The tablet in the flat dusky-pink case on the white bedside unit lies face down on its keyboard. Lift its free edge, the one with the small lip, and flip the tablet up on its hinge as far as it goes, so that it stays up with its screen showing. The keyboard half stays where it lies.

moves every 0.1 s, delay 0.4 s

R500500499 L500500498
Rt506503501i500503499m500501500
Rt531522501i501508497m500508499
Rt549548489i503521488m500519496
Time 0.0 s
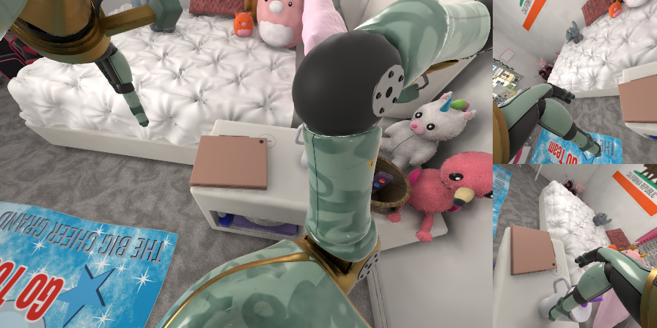C557 R547568325500600500442500582081t513490603i518589604m503590605e518524278 L456547306500600500558500419081t513510603i518411604m503411605e451531241

Rt543570472i504527481m500530487
Rt511576460i504523481m500529483
Rt488556467i502514486m500516489
Rt484529483i501504496m500509492
Rt491508496i500499501m500503497
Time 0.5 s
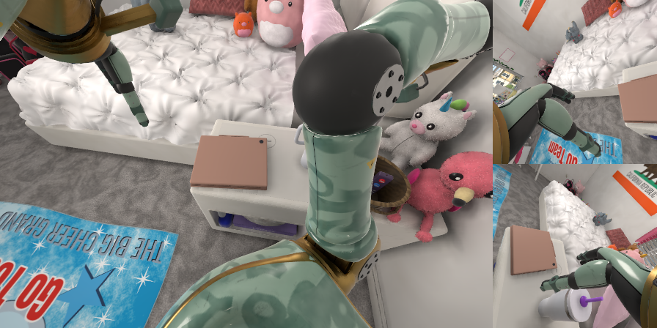C557 R547568325500600500442500582072t552518601i520602598m503603603e518524278 L456547306500600500558500419081t513510603i518411604m503411605e452531241

Rt497502500i499484510m501493505
Rt500499501i498464510m501470513
Rt502497502i498456502m501453508
Ri498467494m500455498
Rt502498501
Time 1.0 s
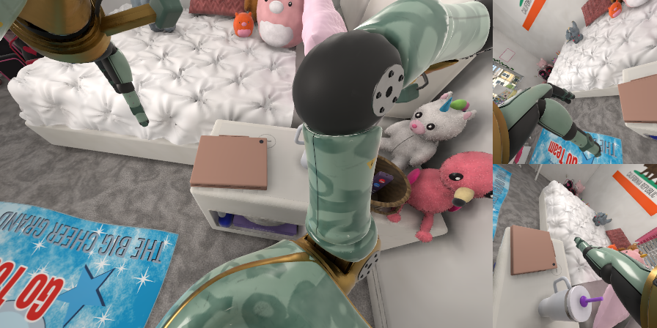C557 R547568325500600500442500582026t552584565i522617586m503627588e518524278 L456547306500600500558500419081t513510603i518411604m503411605e452531241

Rt501499501i500494496
Ri500498499
hold
Rm500499500 Lt506497501i500497499m500499500
Lt531478501i501492497m500492499
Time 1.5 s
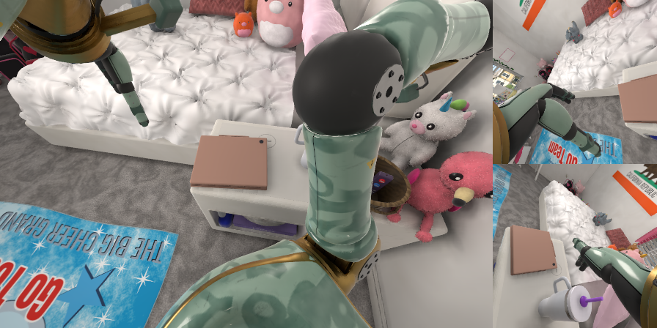C557 R547568325500600500442500582000t554581567i519569589m504572594e518524278 L456547306500600500558500419081t513510603i518411604m503411605e452531241

Lt549452489i503479488m500481496
Lt543430472i504473481m500470487
Lt511424460i504477481m500471483
Lt489445468i502486486m500484489
Li501497497m500492493
Lt490491495i499501501
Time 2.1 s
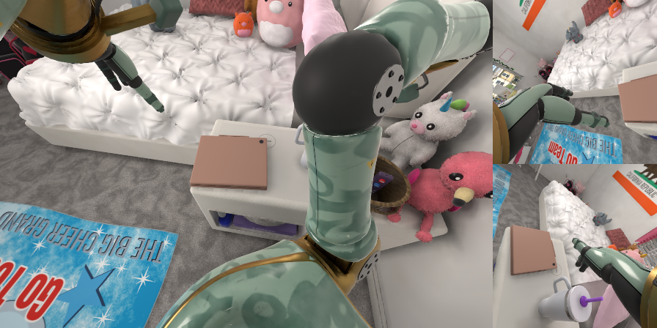C557 R547568325500600500442500582000t554581567i519568588m504571594e518524278 L456547306500600500558500419072t552482601i520398598m503397603e452531241

Lt495503504i494521516m500518512
Lt492517509i492549523m500563513
Lt484529509i494567517m501585484
Lt475537501i497554506m502565464
Lt477532495i500532498m502530465
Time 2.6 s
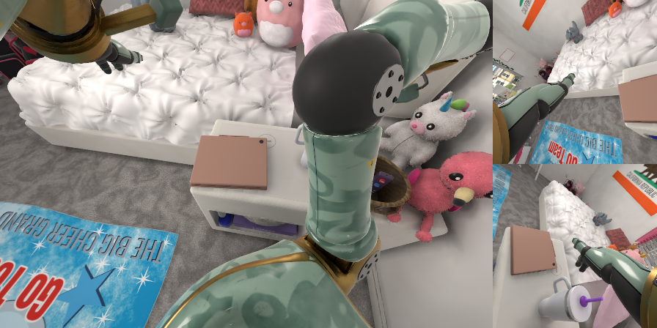C557 R547568325500600500442500582000t554581567i519568588m504571594e518524278 L456547306500600500558500419025t551416564i522383586m503374589e452531241

Lt484520495i500512498m501506484
Lt491510497m500502494
Li500503499m500501495
Re503498497 Lt498503499i501504499
Re508494490
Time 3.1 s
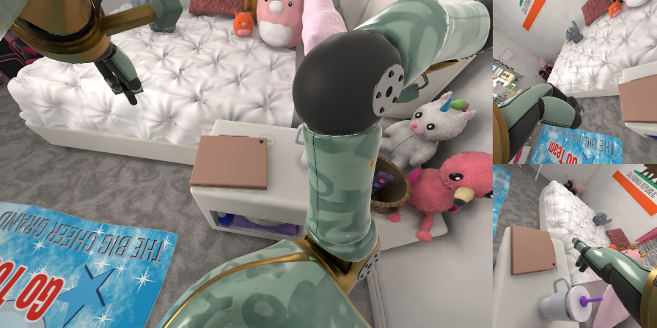C557 R547568325500600500442500582000t554581567i519568588m504571594e518524278 L456547306500600500558500419000t525456571i514454606m505462569e452531241

Re511492485 Lt499501499m500500499
Ri500496498m500496498e513493485
R500500507502501498500i500489494m500488493e511496491 L495504501501499501500
R501502521506502495500e505500503 L488508506502497503500
R499504538510503492500i500490493m500489493e498504515 L479514512503495506500
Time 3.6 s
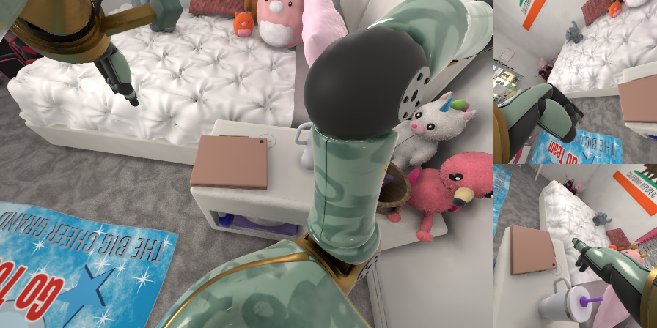C557 R547569325500600500442500582000t554581567i519568588m504571594e520523276 L456547306500600500558500419000t518463568i515459605m505464563e452531241

R497504552513504490500i500498498m500497498 L472519517504493508500
R494504559516506491500i500497498m500497498 L470522519505493509500
R491504560518508493500t499500500i499497497m500496497 L471523519505494510500
R487504559519509496500i499496496m500496496 L472524518506496511500
R484504558519511499500t498501499i500496496m500496496 L473526517507497511500
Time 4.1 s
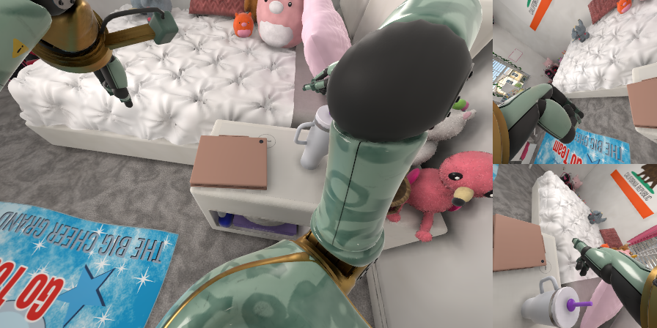C556 R547570338509599510445497583000t554581567i519555581m504557586e523521274 L450552310494600503562506422000t518463568i515459605m505464563e449532242

R481506554518514502500t501500500i501500500m500500499 L476528518507499512500
R480509549517516505500i500501501m500501501 L479530519508502512500
R481513540514517508500 L483533519508504512500
R483516531511518510500 L488535518509506511500
R486520522509519511500 L496535516509509510500
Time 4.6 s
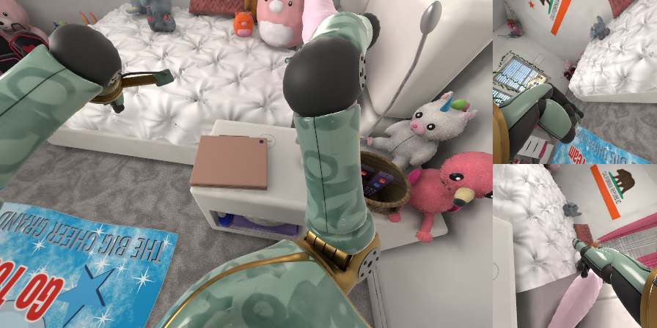C557 R541572371521591536459474588000t552581567i519551577m504552581e518528287 L434565322474596512566527430000t518463568i515459605m505464563e444537245

R488524514506520512500 L502535513508512509500
R490527507502520513500 L508534511507513507500
R491528502500520513500 L514533508507514505500
R492528496498520512500 L519532505507515503500
R493532491495519511500 L521531502506515502500
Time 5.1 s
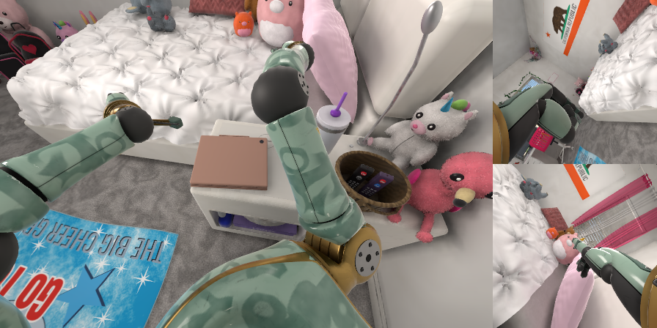C557 R532581390521586547496453588000t554581567i519552578m504554582e511540297 L427583333457585530549550429000t518463568i515459605m505464563e440544249

R492534486493519511500 L523530499505515501500
R492535483491519511500 L526528496505515500500
R491534479489518511500 L529526493505516498500
R490533476488517510500 L531525491505516497500e491522503
R488531473487517509500 L532523488504516497500e492523503
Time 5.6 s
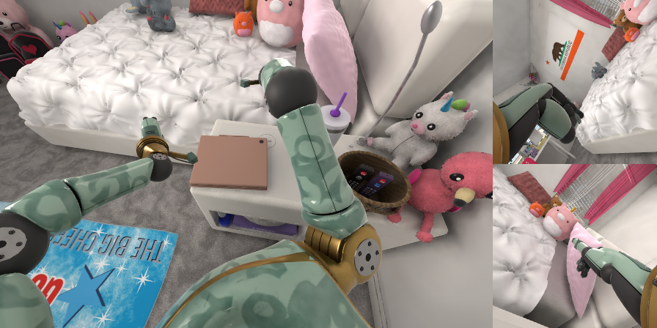C557 R527598389517592536539460583000t554581567i519552578m504554582e516543302 L436601337462577551525562425000t518463568i515459605m505464563e438552253

R486530471486517509500 L532522485504516497500
R485528469486516509500 L533520483503515496500
R485526467485515509500 L534518482503515495500
R486521470486512508500 L529514483503513496500
R488514477489508506500e503512507 L521509485502510497500
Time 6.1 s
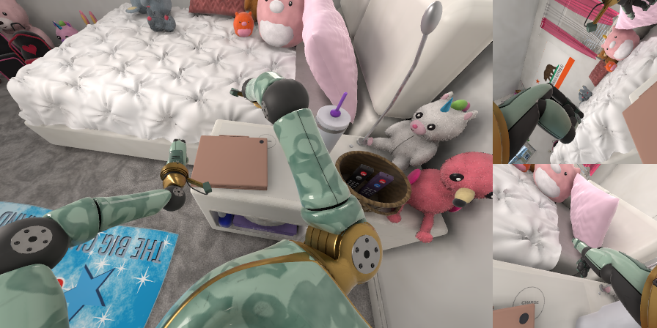C557 R521616377507599511571488569000t554581567i519552578m504554582e516550306 L454615334482573566505568426000t518463568i515459605m505464563e435563255

R493507486493505503500 L512505490501506498500
R498502494
hold
hold
R501499498 L500499499
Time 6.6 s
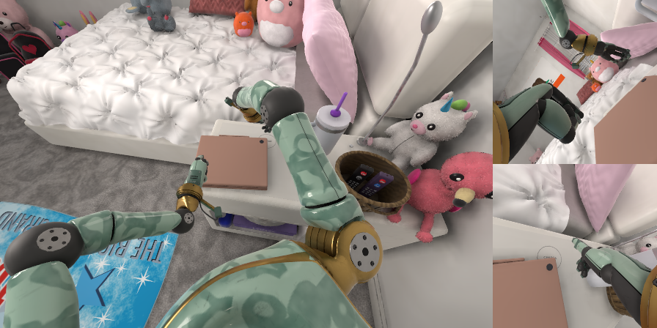C557 R513628362493599487585513552000t554581567i519552578m504554582e516554308 L469623326503570571494571430000t518463568i515459605m505464563e434570256

hold
hold
L500499498
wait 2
Rt508495500
Rt524486491
Rt526484490
Rt524482488
Rt521478488
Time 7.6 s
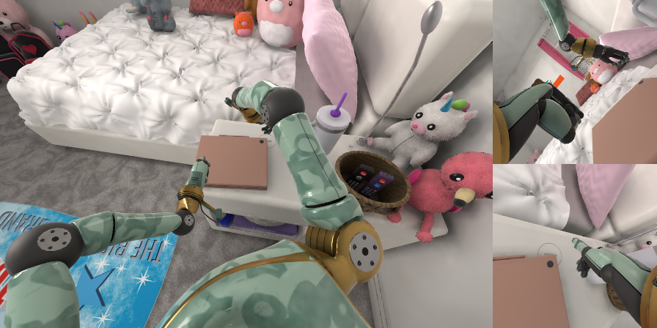C557 R513628362493599486585514551000t554581567i519552578m504554582e516555309 L470623325504570571493571430000t518463568i515459605m505464563e433571256

Rt518476488
Rt515474488
Rt511473488
Rt508472487
Rt505471486
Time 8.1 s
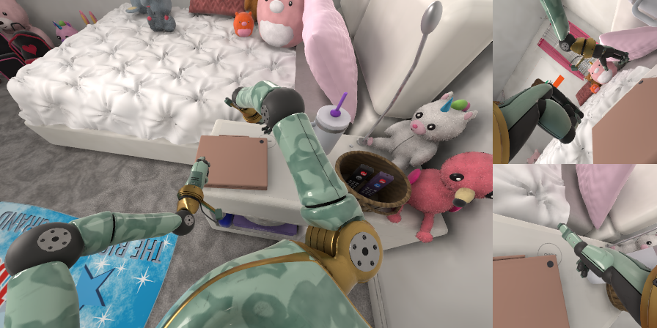C557 R513628362493599486585514551000t588557554i519552578m504554582e516555309 L470623325504570571493571430000t518463568i515459605m505464563e433571256

Rt502471485
hold
hold
hold
R500499497
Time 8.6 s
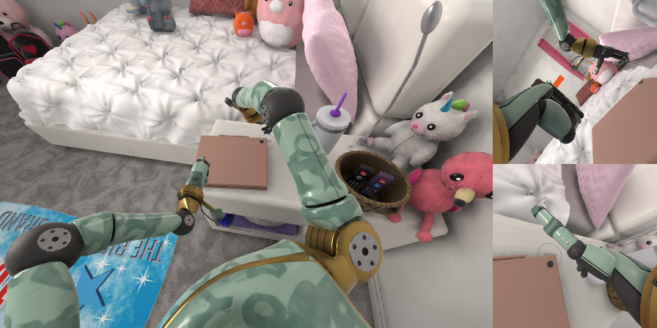C557 R513628362493599486585514551024t603516535i519552578m504554582e516555309 L470623325504570571493571430000t518463568i515459605m505464563e433571256

R501499496
hold
hold
hold
R500502498 L500502499
R500508498e500513502 L500508499e499510500
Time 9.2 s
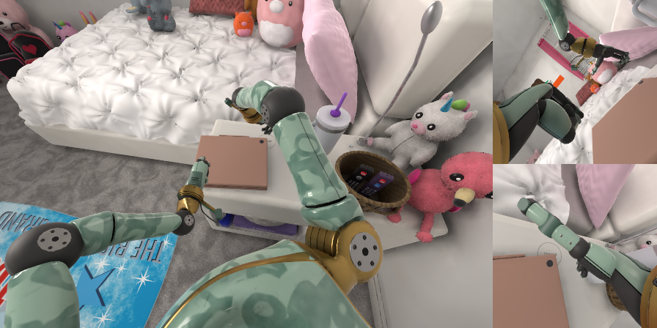C557 R513628361493599485585514551035t603505529i519552578m504554582e516555309 L470623325504570571493571430000t518463568i515459605m505464563e433571256

R500515498e500521502 L500516499e499518499
R500522498e499527502 L500522499e500523500
R500526498e498529502 L500526499e500526501
R500525498e499528502 L500525498e500526500
R500521498e499526502 L500522498e500523500
R501519498e500525501 L500519499e500520500
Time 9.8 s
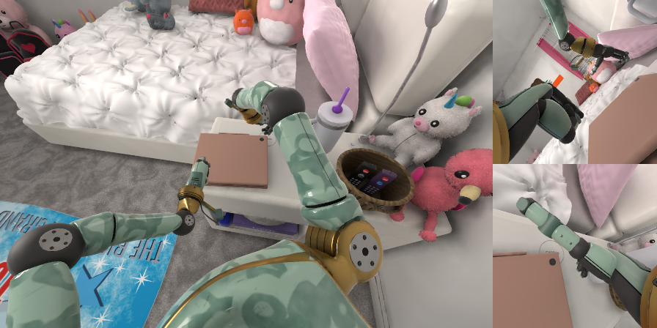C557 R513628361493599486585514551037t603504528i519552578m504554582e516554309 L470624326504570571493571430000t518463568i515459605m505464563e433570256

R500516498e500523501 L500516499e499518499
R500510499e500518500 L500510499e499513499
hold
hold
L500500498
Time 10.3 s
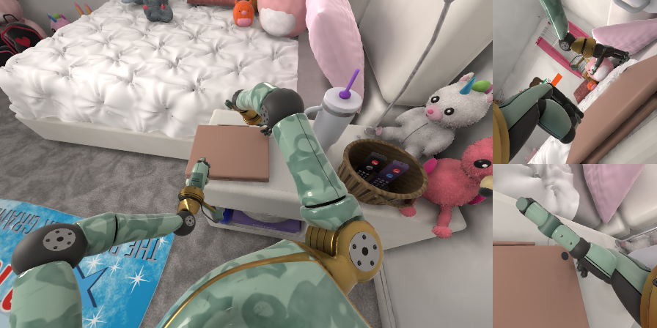C557 R513629361493599486585514551037t603504528i519552578m504554582e516554309 L470625326504570571493571430000t518463568i515459605m505464563e434571256

hold
hold
R513501500499500500500 L500504503
R525503501498500499500 L500509506499501499500
R525507500497499498500 L501512504
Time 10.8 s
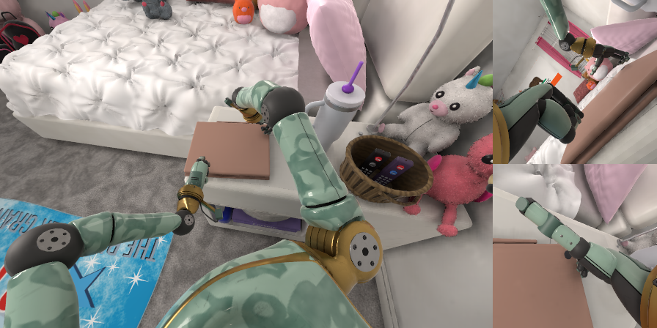C557 R513628361493599486585514551037t603503528i519552578m504554582e516555309 L470623325504570571493571430000t518463568i515459605m505464563e433571256

R517511497497499498500 L500512500
R508514496496500498500 L500513499
R502515497496500497500 L500512499
R500513498497499498500 L500510499i500501500
R498510499498499499500 L500511501i500503499
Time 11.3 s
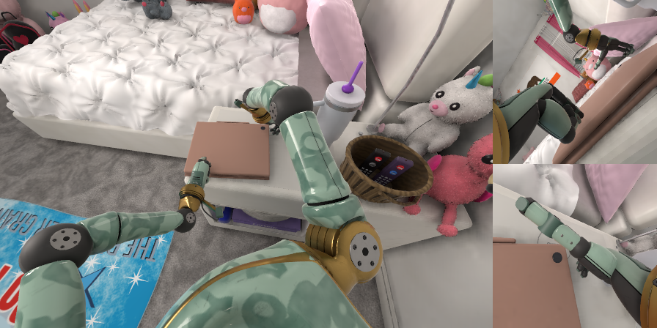C557 R521630362494598482585514551037t603503528i519552578m504554582e520555310 L470627327505571570493570429000t518463568i515459605m505464563e434574256

R498506500
R499503500 L499510502i501507498
Li501508498
Li501509497
Li502510497
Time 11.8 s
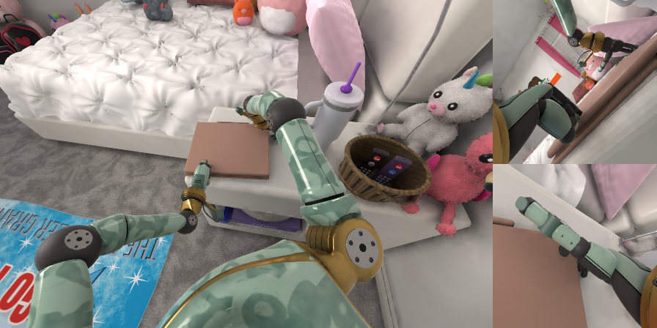C556 R522637362498597477585514551038t603503527i519552578m504554582e519563314 L469631329505570571493572431000t518463568i514454606m505464563e435578259

Li502511497
R499501502 Li502511496
R499502504 Li502512496
Li502512496
Li502513495
R500501501 L500510502i501512496
Li501513495
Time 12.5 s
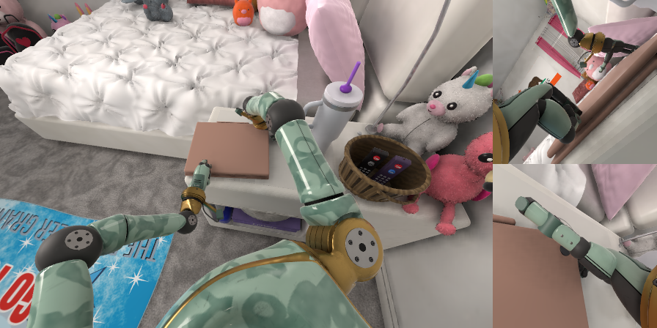C556 R522637363498597477585514551038t603503527i519552578m504554582e518564315 L469630329505570572493572431000t518463568i514455606m505464563e434578259

Li502512496
R499501501e505501502 Li502513495
Re509502503 Li503514495
Re513503504
Re514503504
Re512504504 Li497514494
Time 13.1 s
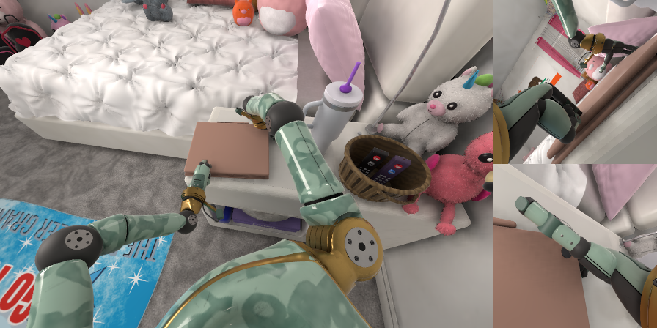C556 R522637363498597477585514551038t603503527i519552578m504554582e518565315 L469630329505569572493572431000t518463568i514456606m505464563e434578259

R501501500e513506504
Re513508504 L503511500
Re512508503 L500511500498500501500
R499502500e509509503 Li503515494
R497504501499500499500 L499511500
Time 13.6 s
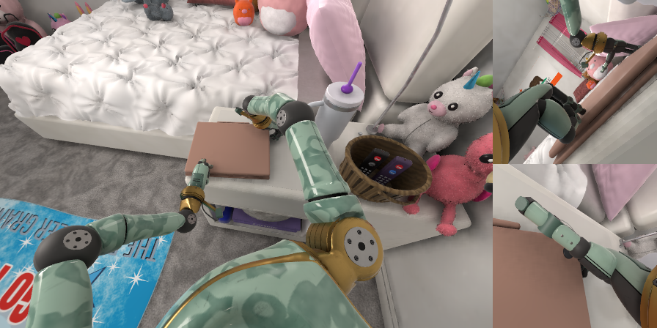C556 R522637363498597477585514551038t603503527i519552578m504554582e525566316 L469630329505569572494572431000t518463568i520458606m505464563e435578259

R494506500
R491504500499500499500
R490502500 Li504516493
R491502500
R492501500502501501500
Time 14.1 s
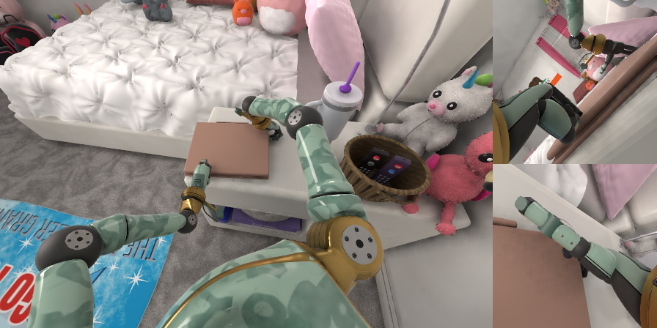C556 R521638363498597476585514551038t603503527i519552578m504554582e529571318 L469630329505569572493572431000t518463568i514458605m505464563e434578259

R495501502507504504500 Li505517492
R496500502512508508500 Li505518492
R496499501515509509500
R497499501516509508500
R497499502516510507500i500498498e514490499 Li505519491
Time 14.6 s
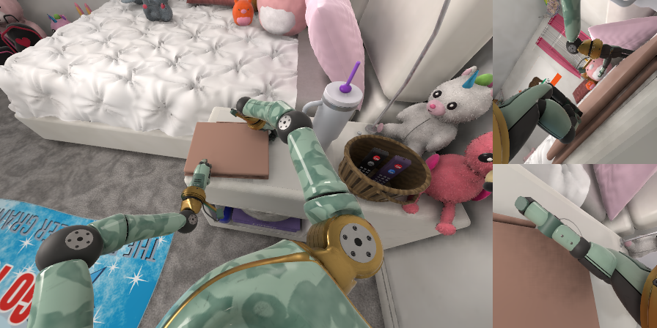C556 R518639363499597477586513550039t603502527i519553579m504554582e525573317 L469630329505569572493572431000t518463568i514457605m505464563e434578259

R497499502516510507500
R497498501516510507500 L499512500i506519491
R497498501516510507500
R497498501517510506500e506497499 Li506520490
R496499499516509505500e510506501
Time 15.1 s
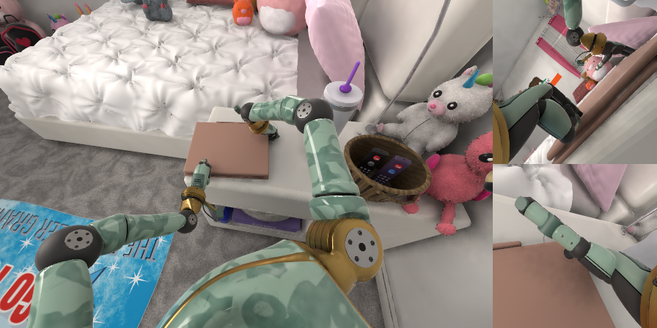C556 R516638365484599504591513539040t603502527i518554581m504555581e533565317 L469630329505569572493572431000t518463568i514458605m505464563e434578259

R495500499513507504500e521521502
R495500499511506503500e526537502 L499512500
R496499500511507503500 Li506520490
R497498501513508503500e516541497
R497498501514508503500e514549492 Li506521489
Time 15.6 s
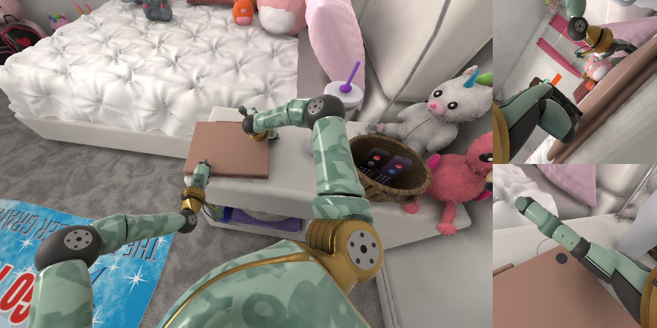C556 R516637366477590536595514527041t603502527i518554583m504556580e538564317 L469630329505569572493572431000t518463568i514458605m505464563e434578258

R498498501514508503500e507548490
R498498501516509503500e500543488 Li507521489
R498498501515509502500e496534489
R499499500509506501500 L499513500i507521489
Rm500499501 Li507522489
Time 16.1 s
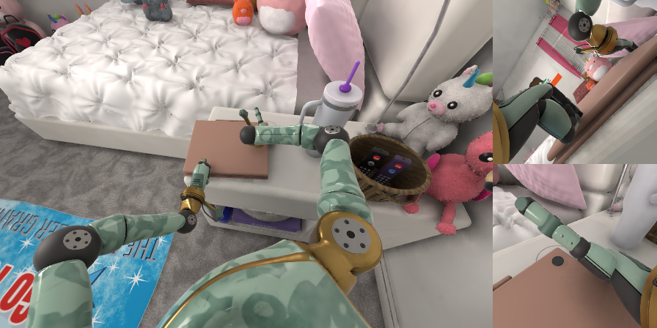C556 R515636367478579557597514519041t603502527i518554582m504557581e548585315 L468630329504569572493572431000t518463568i514458605m505464563e433578258

hold
Li507522488
R500499499499499499500
R505501498494495496500
R509503499489491494500
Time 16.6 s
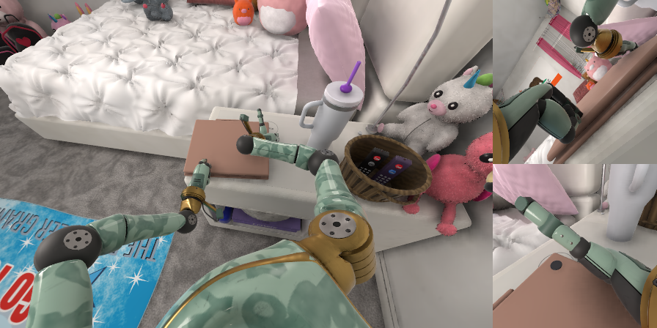C556 R516635368483567572598514510040t603502527i518554582m504554582e548598311 L469630329505569572493572431000t518463568i514459605m505464563e434578258

R510503503487490494500m500501500
R508502508487490493500m500500501
R506502512487489493500
R505501515486489493500
R504500518486490493500 Li507522488
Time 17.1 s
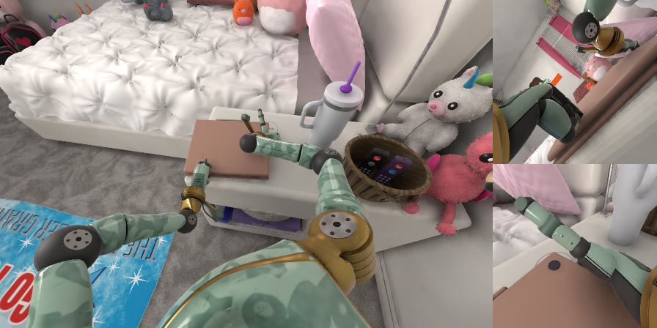C556 R518636368481574565598511516038t603502527i518553579m504554582e551597312 L469630329505569572493573431000t518463568i514459605m505464563e434578259

R502500520487490493500
R499501521487489494500
R496501521489489494500
R492501519494487493500
R487501517498484493500 Li507523487
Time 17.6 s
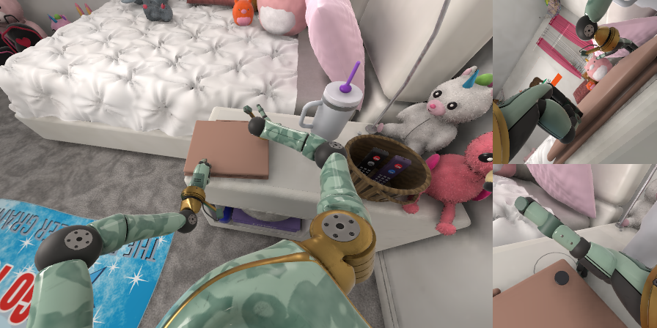C556 R522636374481590540594505533038t603502527i518552578m504554583e550592314 L469630330505569572493572431000t518463568i514459605m505464563e434578259

R481501514501483493500
R476502511502483494500
R471502507502483494500e484495500
R467501504503483494500
R464502502503483495500
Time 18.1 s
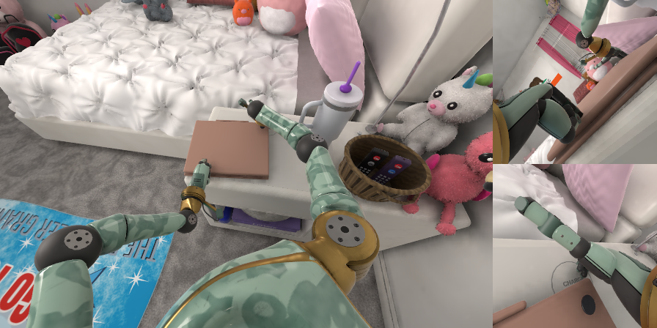C556 R520636384486597521584500554038t603502527i518552578m504554583e538589317 L469630329505569572493572431000t518463568i514459605m505464563e434578259

R462504502502483495500
R461503502502483494500
R462503501502483494500
R466504500502483494500 Li507524487
R471505500502483494500
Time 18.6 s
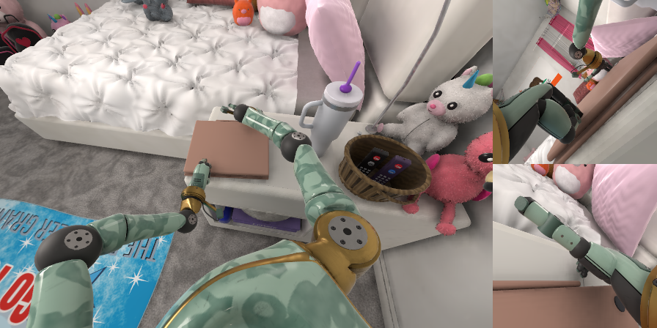C556 R504637387490597522562489577038t603502527i518552578m504554583e528588317 L469630329505569572493572431000t518463568i514459605m505464563e434578259

R476506499502483495500
R479506497502483495500 Li507523487
R480505496502483494500 Li507522488
R482504494502483494500
R489502490502483495500
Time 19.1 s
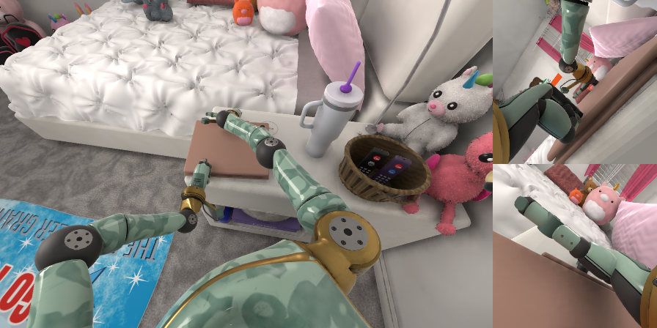C556 R485638387495597523533480592038t603502527i518552578m504554583e513589312 L469630330505569572493573431000t518463568i514460605m505464563e434578259

R498500488502486495500e531492512
R501497490501492497500
R501495494
R500496497 Li507521488
hold
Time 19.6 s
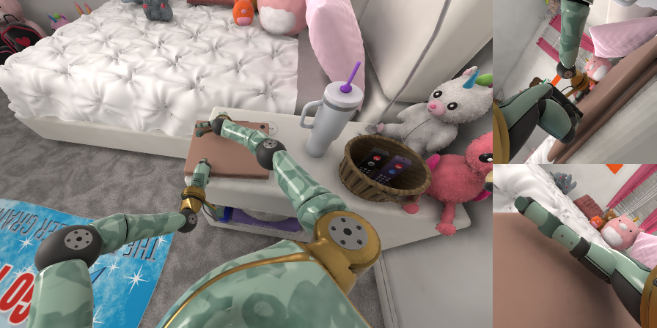C556 R476640384497597525499474597038t603502527i518552578m504554583e517590313 L469629330505569572493572431000t518463568i514460604m505464563e435578259

hold
hold
hold
Li507522487
R498502500
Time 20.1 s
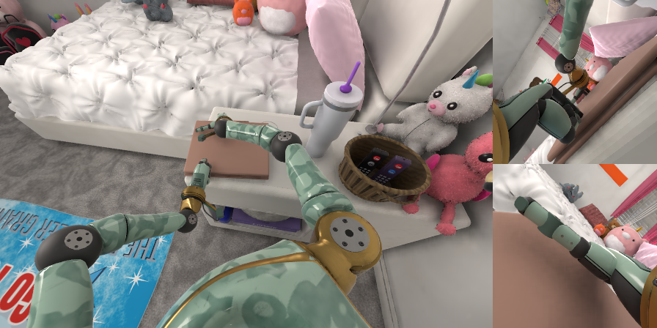C556 R477638381498596526492474596038t603502527i518552578m504554583e523587316 L469630330505569572493572431000t518463568i514460605m505464563e434578259

hold
Li507523487
Li507522487
hold
Li507523487
R500496500 L500513501
R500489499 L500512502
R499479498 L500512502i507523487
R499469495 L500511501
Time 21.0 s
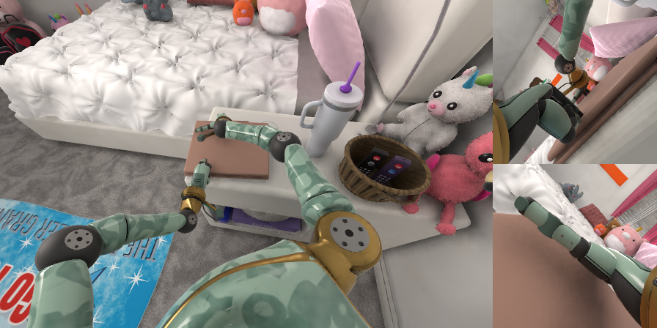C556 R476638381498596526492474596039t603502527i518552578m504554583e523587316 L469630330505569572493573432000t518463568i514459605m505464563e434578259

R499464492499500500500 L500511500
R499465489497500500500 L500512501
R498467486496500500500 L500512501i506519489
R498470485495500500500 L500512502
R498473484494499500500 L500513502
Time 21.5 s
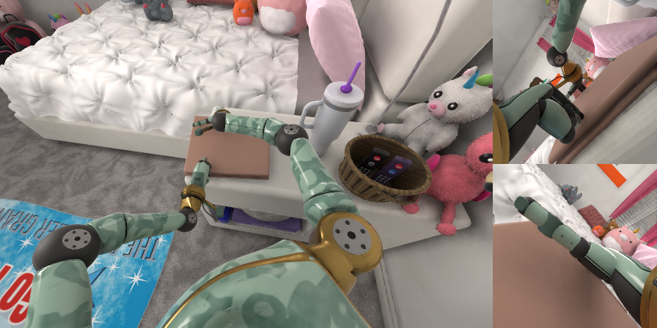C556 R476628379498597526492474596039t603502527i518553581m504554583e526582317 L469628330505569572494573431000t518463568i515463603m505464563e435577259

R498476482493499499500e503490500 L500513502
R498479480494500499500e504491499 L501513502
R498482478494500499500 L501513503i505514491
R498484478494500499500 L501513503i504513492
R498485479494500500500 Li504511493
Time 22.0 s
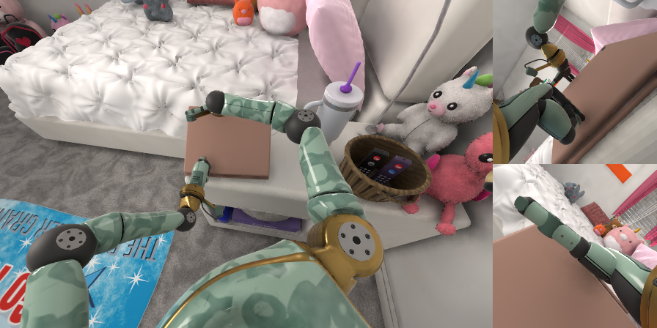C556 R476612371498599517492483598041t603502527i518556582m504554583e530573318 L469627330505569572494572431000t518464568i516466602m505464563e434576259

R498486478495500500500 L501510503
R498488477495499499500 Li501501499
R498490477494499499500 L500507502i501500500
R498493475494500499500 L500505501i500497503
R499495474494500499500 L500503500i498491507
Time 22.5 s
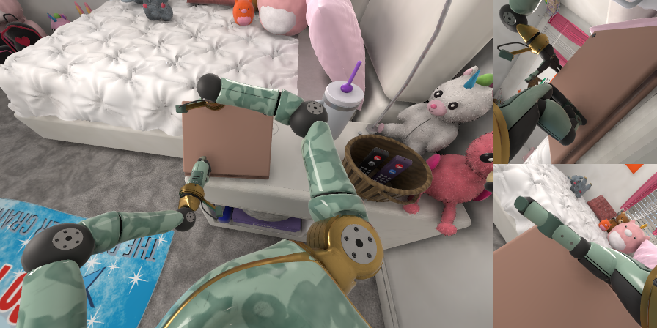C556 R476602360499600505492494600041t603502527i518556581m504554583e531567317 L469627329505570571493571430000t518465568i518476596m505464563e434574258

R499497473494499499500 L500503499i498493506
R498499474494499499500e498500500 L500502499i497490507
R498501476495500499500e495503501 L500502499i498489507
R498504477495500499500e497499500 L500501499i497487508
R498506477494499498500e499494498 L500500499i496486508
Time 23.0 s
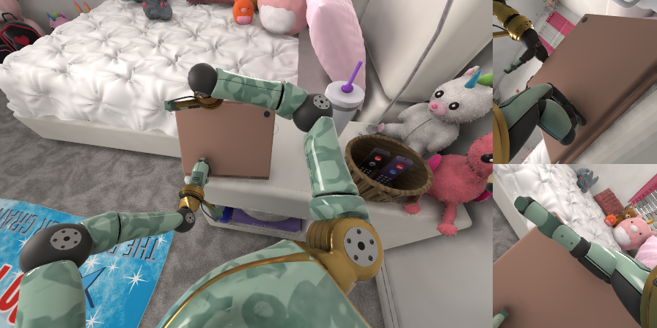C556 R475596347500600495492504600040t603502527i519555580m504554583e532562316 L469627328505571570493570429000t517465568i518477595m505464563e434574257

R498508478494499498500m500499499 L499501500i495485507
R498510479494499498500 L499501500i496485506
R498513481494499498500e498497499 L499501501i495484506
R498515483494499498500 L499501502i495483505m500499500
R498517484494499498500 L499501502i495483505
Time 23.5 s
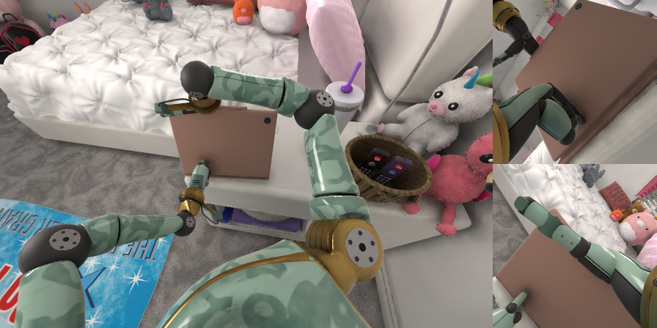C556 R475593337500599488492512599043t603502527i518558580m504556584e531559315 L469627326505571570493571430000t517465568i517473599m505464562e433574258

R499513487495499498500 L499501502i495484504m500499501
R499512489496499498500 L499501502
R499512491496500498500 L499501502i495485503m500498502
R500510493 Li494484503
Rt499498499 Li494484503m500498502
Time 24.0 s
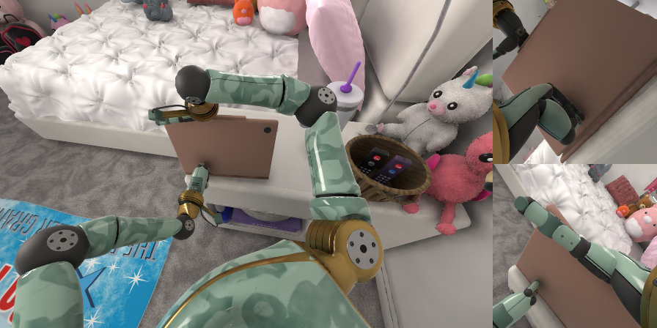C556 R474593329500598482492518598040t603502527i519554578m504554582e531557315 L469627324505570571493571430000t517464568i515465603m505464561e433574258

Rt499497499 Li494484503
Rt499497499 Li494484503
hold
R500507498 L499499502i494484502
R500500502e499495498 L499499497i495485502
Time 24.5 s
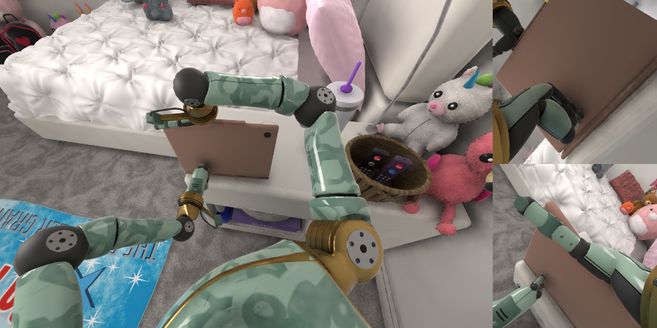C556 R474594326501598478492522597041t602501526i519554578m504554582e531557315 L469628324505571571493571430000t518463568i515461604m505463562e432574257

R500492505e499489496 L499498492m499500501
R501484507501500500500t501502501 L499496490m500501500
R501482505502500500500t501503501 L499496491m500501499
R501489502t501501500 L500497494i500505499
Li501508498
Li501508498
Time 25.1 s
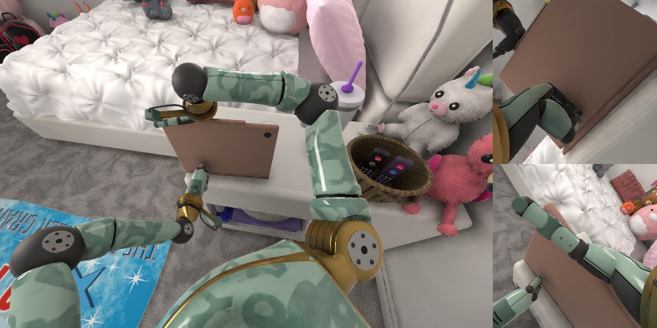C557 R474592327502597477492523597042t602499526i519552578m504554582e531554313 L469628321505571570493570429000t518463568i513452607m505462564e432573256

Li501506498
R500494501502500500500 L499497495i501504499
R501482506504500500500e499488494 L496492488i501503499
R501473511507500501500 L492487480
R501470516509500501500 L489483473
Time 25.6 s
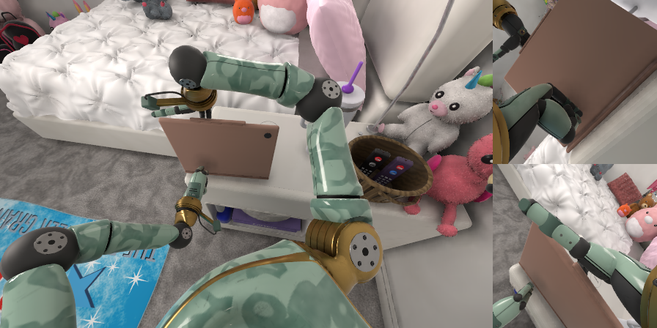C557 R475588329502598479492521597034t604506529i518552578m504554582e531552311 L469626319505571571493571430000t518463568i514456606m505463563e431572255

R501473518509500501500 L488483471
R501478516508500500500 L488485474
R501484512507500500500 L490489480
R501490507 L494494488
R500495503503500500500 L497497494
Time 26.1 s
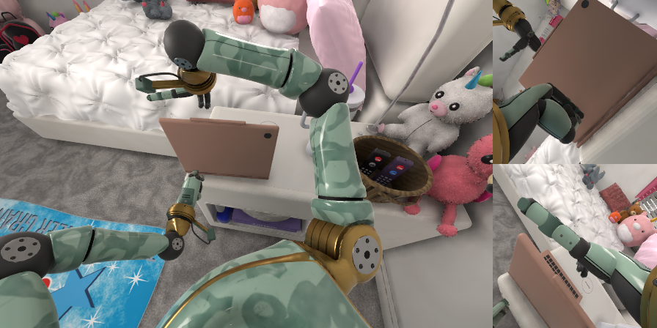C557 R475577334501599488492512599036t603505528i518552578m504554582e530546308 L466621311505571571493571430000t518463568i515460604m505463563e427567251

R500499501
R500500499
hold
hold
hold
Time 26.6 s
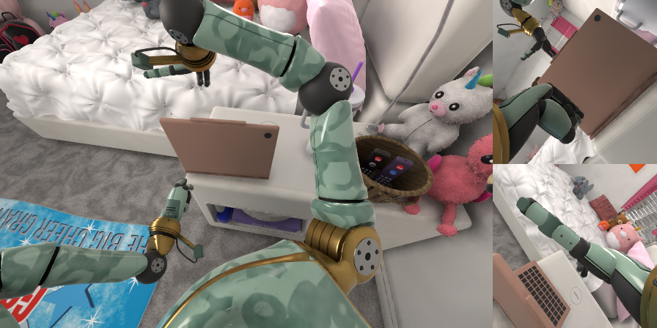C557 R475570341501600498492502600036t603504528i518552578m504554582e529544307 L462616302505571571493571430000t518463568i515460604m505463563e422561246

hold
R501499497
hold
hold
hold
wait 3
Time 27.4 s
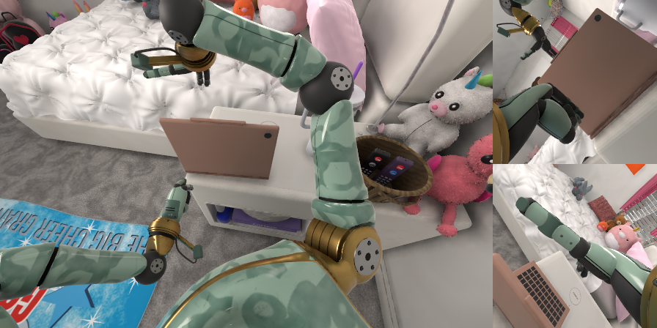C557 R475569341501600499492502600037t603503528i518552578m504554582e530543307 L462616302505571571493571430000t518463568i515460604m505463563e422561246

hold
hold
hold
hold
hold
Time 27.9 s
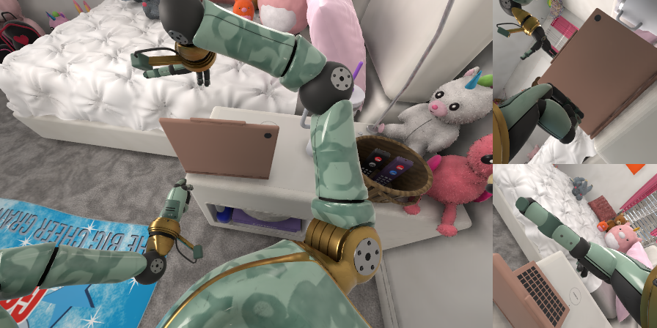C557 R475569341501600498492502600037t603503528i518552578m504554582e530543306 L462616302505571571493571430000t518463568i515460604m505463563e422561246

hold
hold
hold
hold
hold
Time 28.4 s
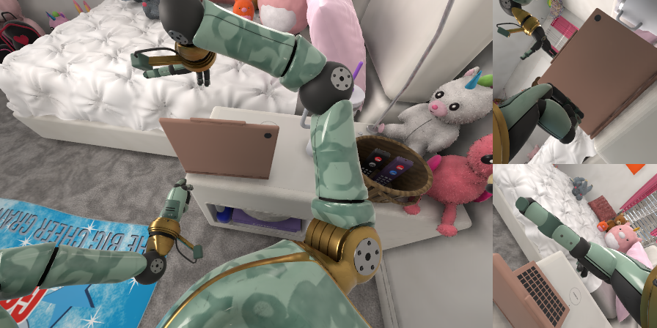C557 R475569341501600498492502600037t603503528i518552578m504554582e530543306 L462616302505571571493571430000t518463568i515460604m505463563e422561246

done
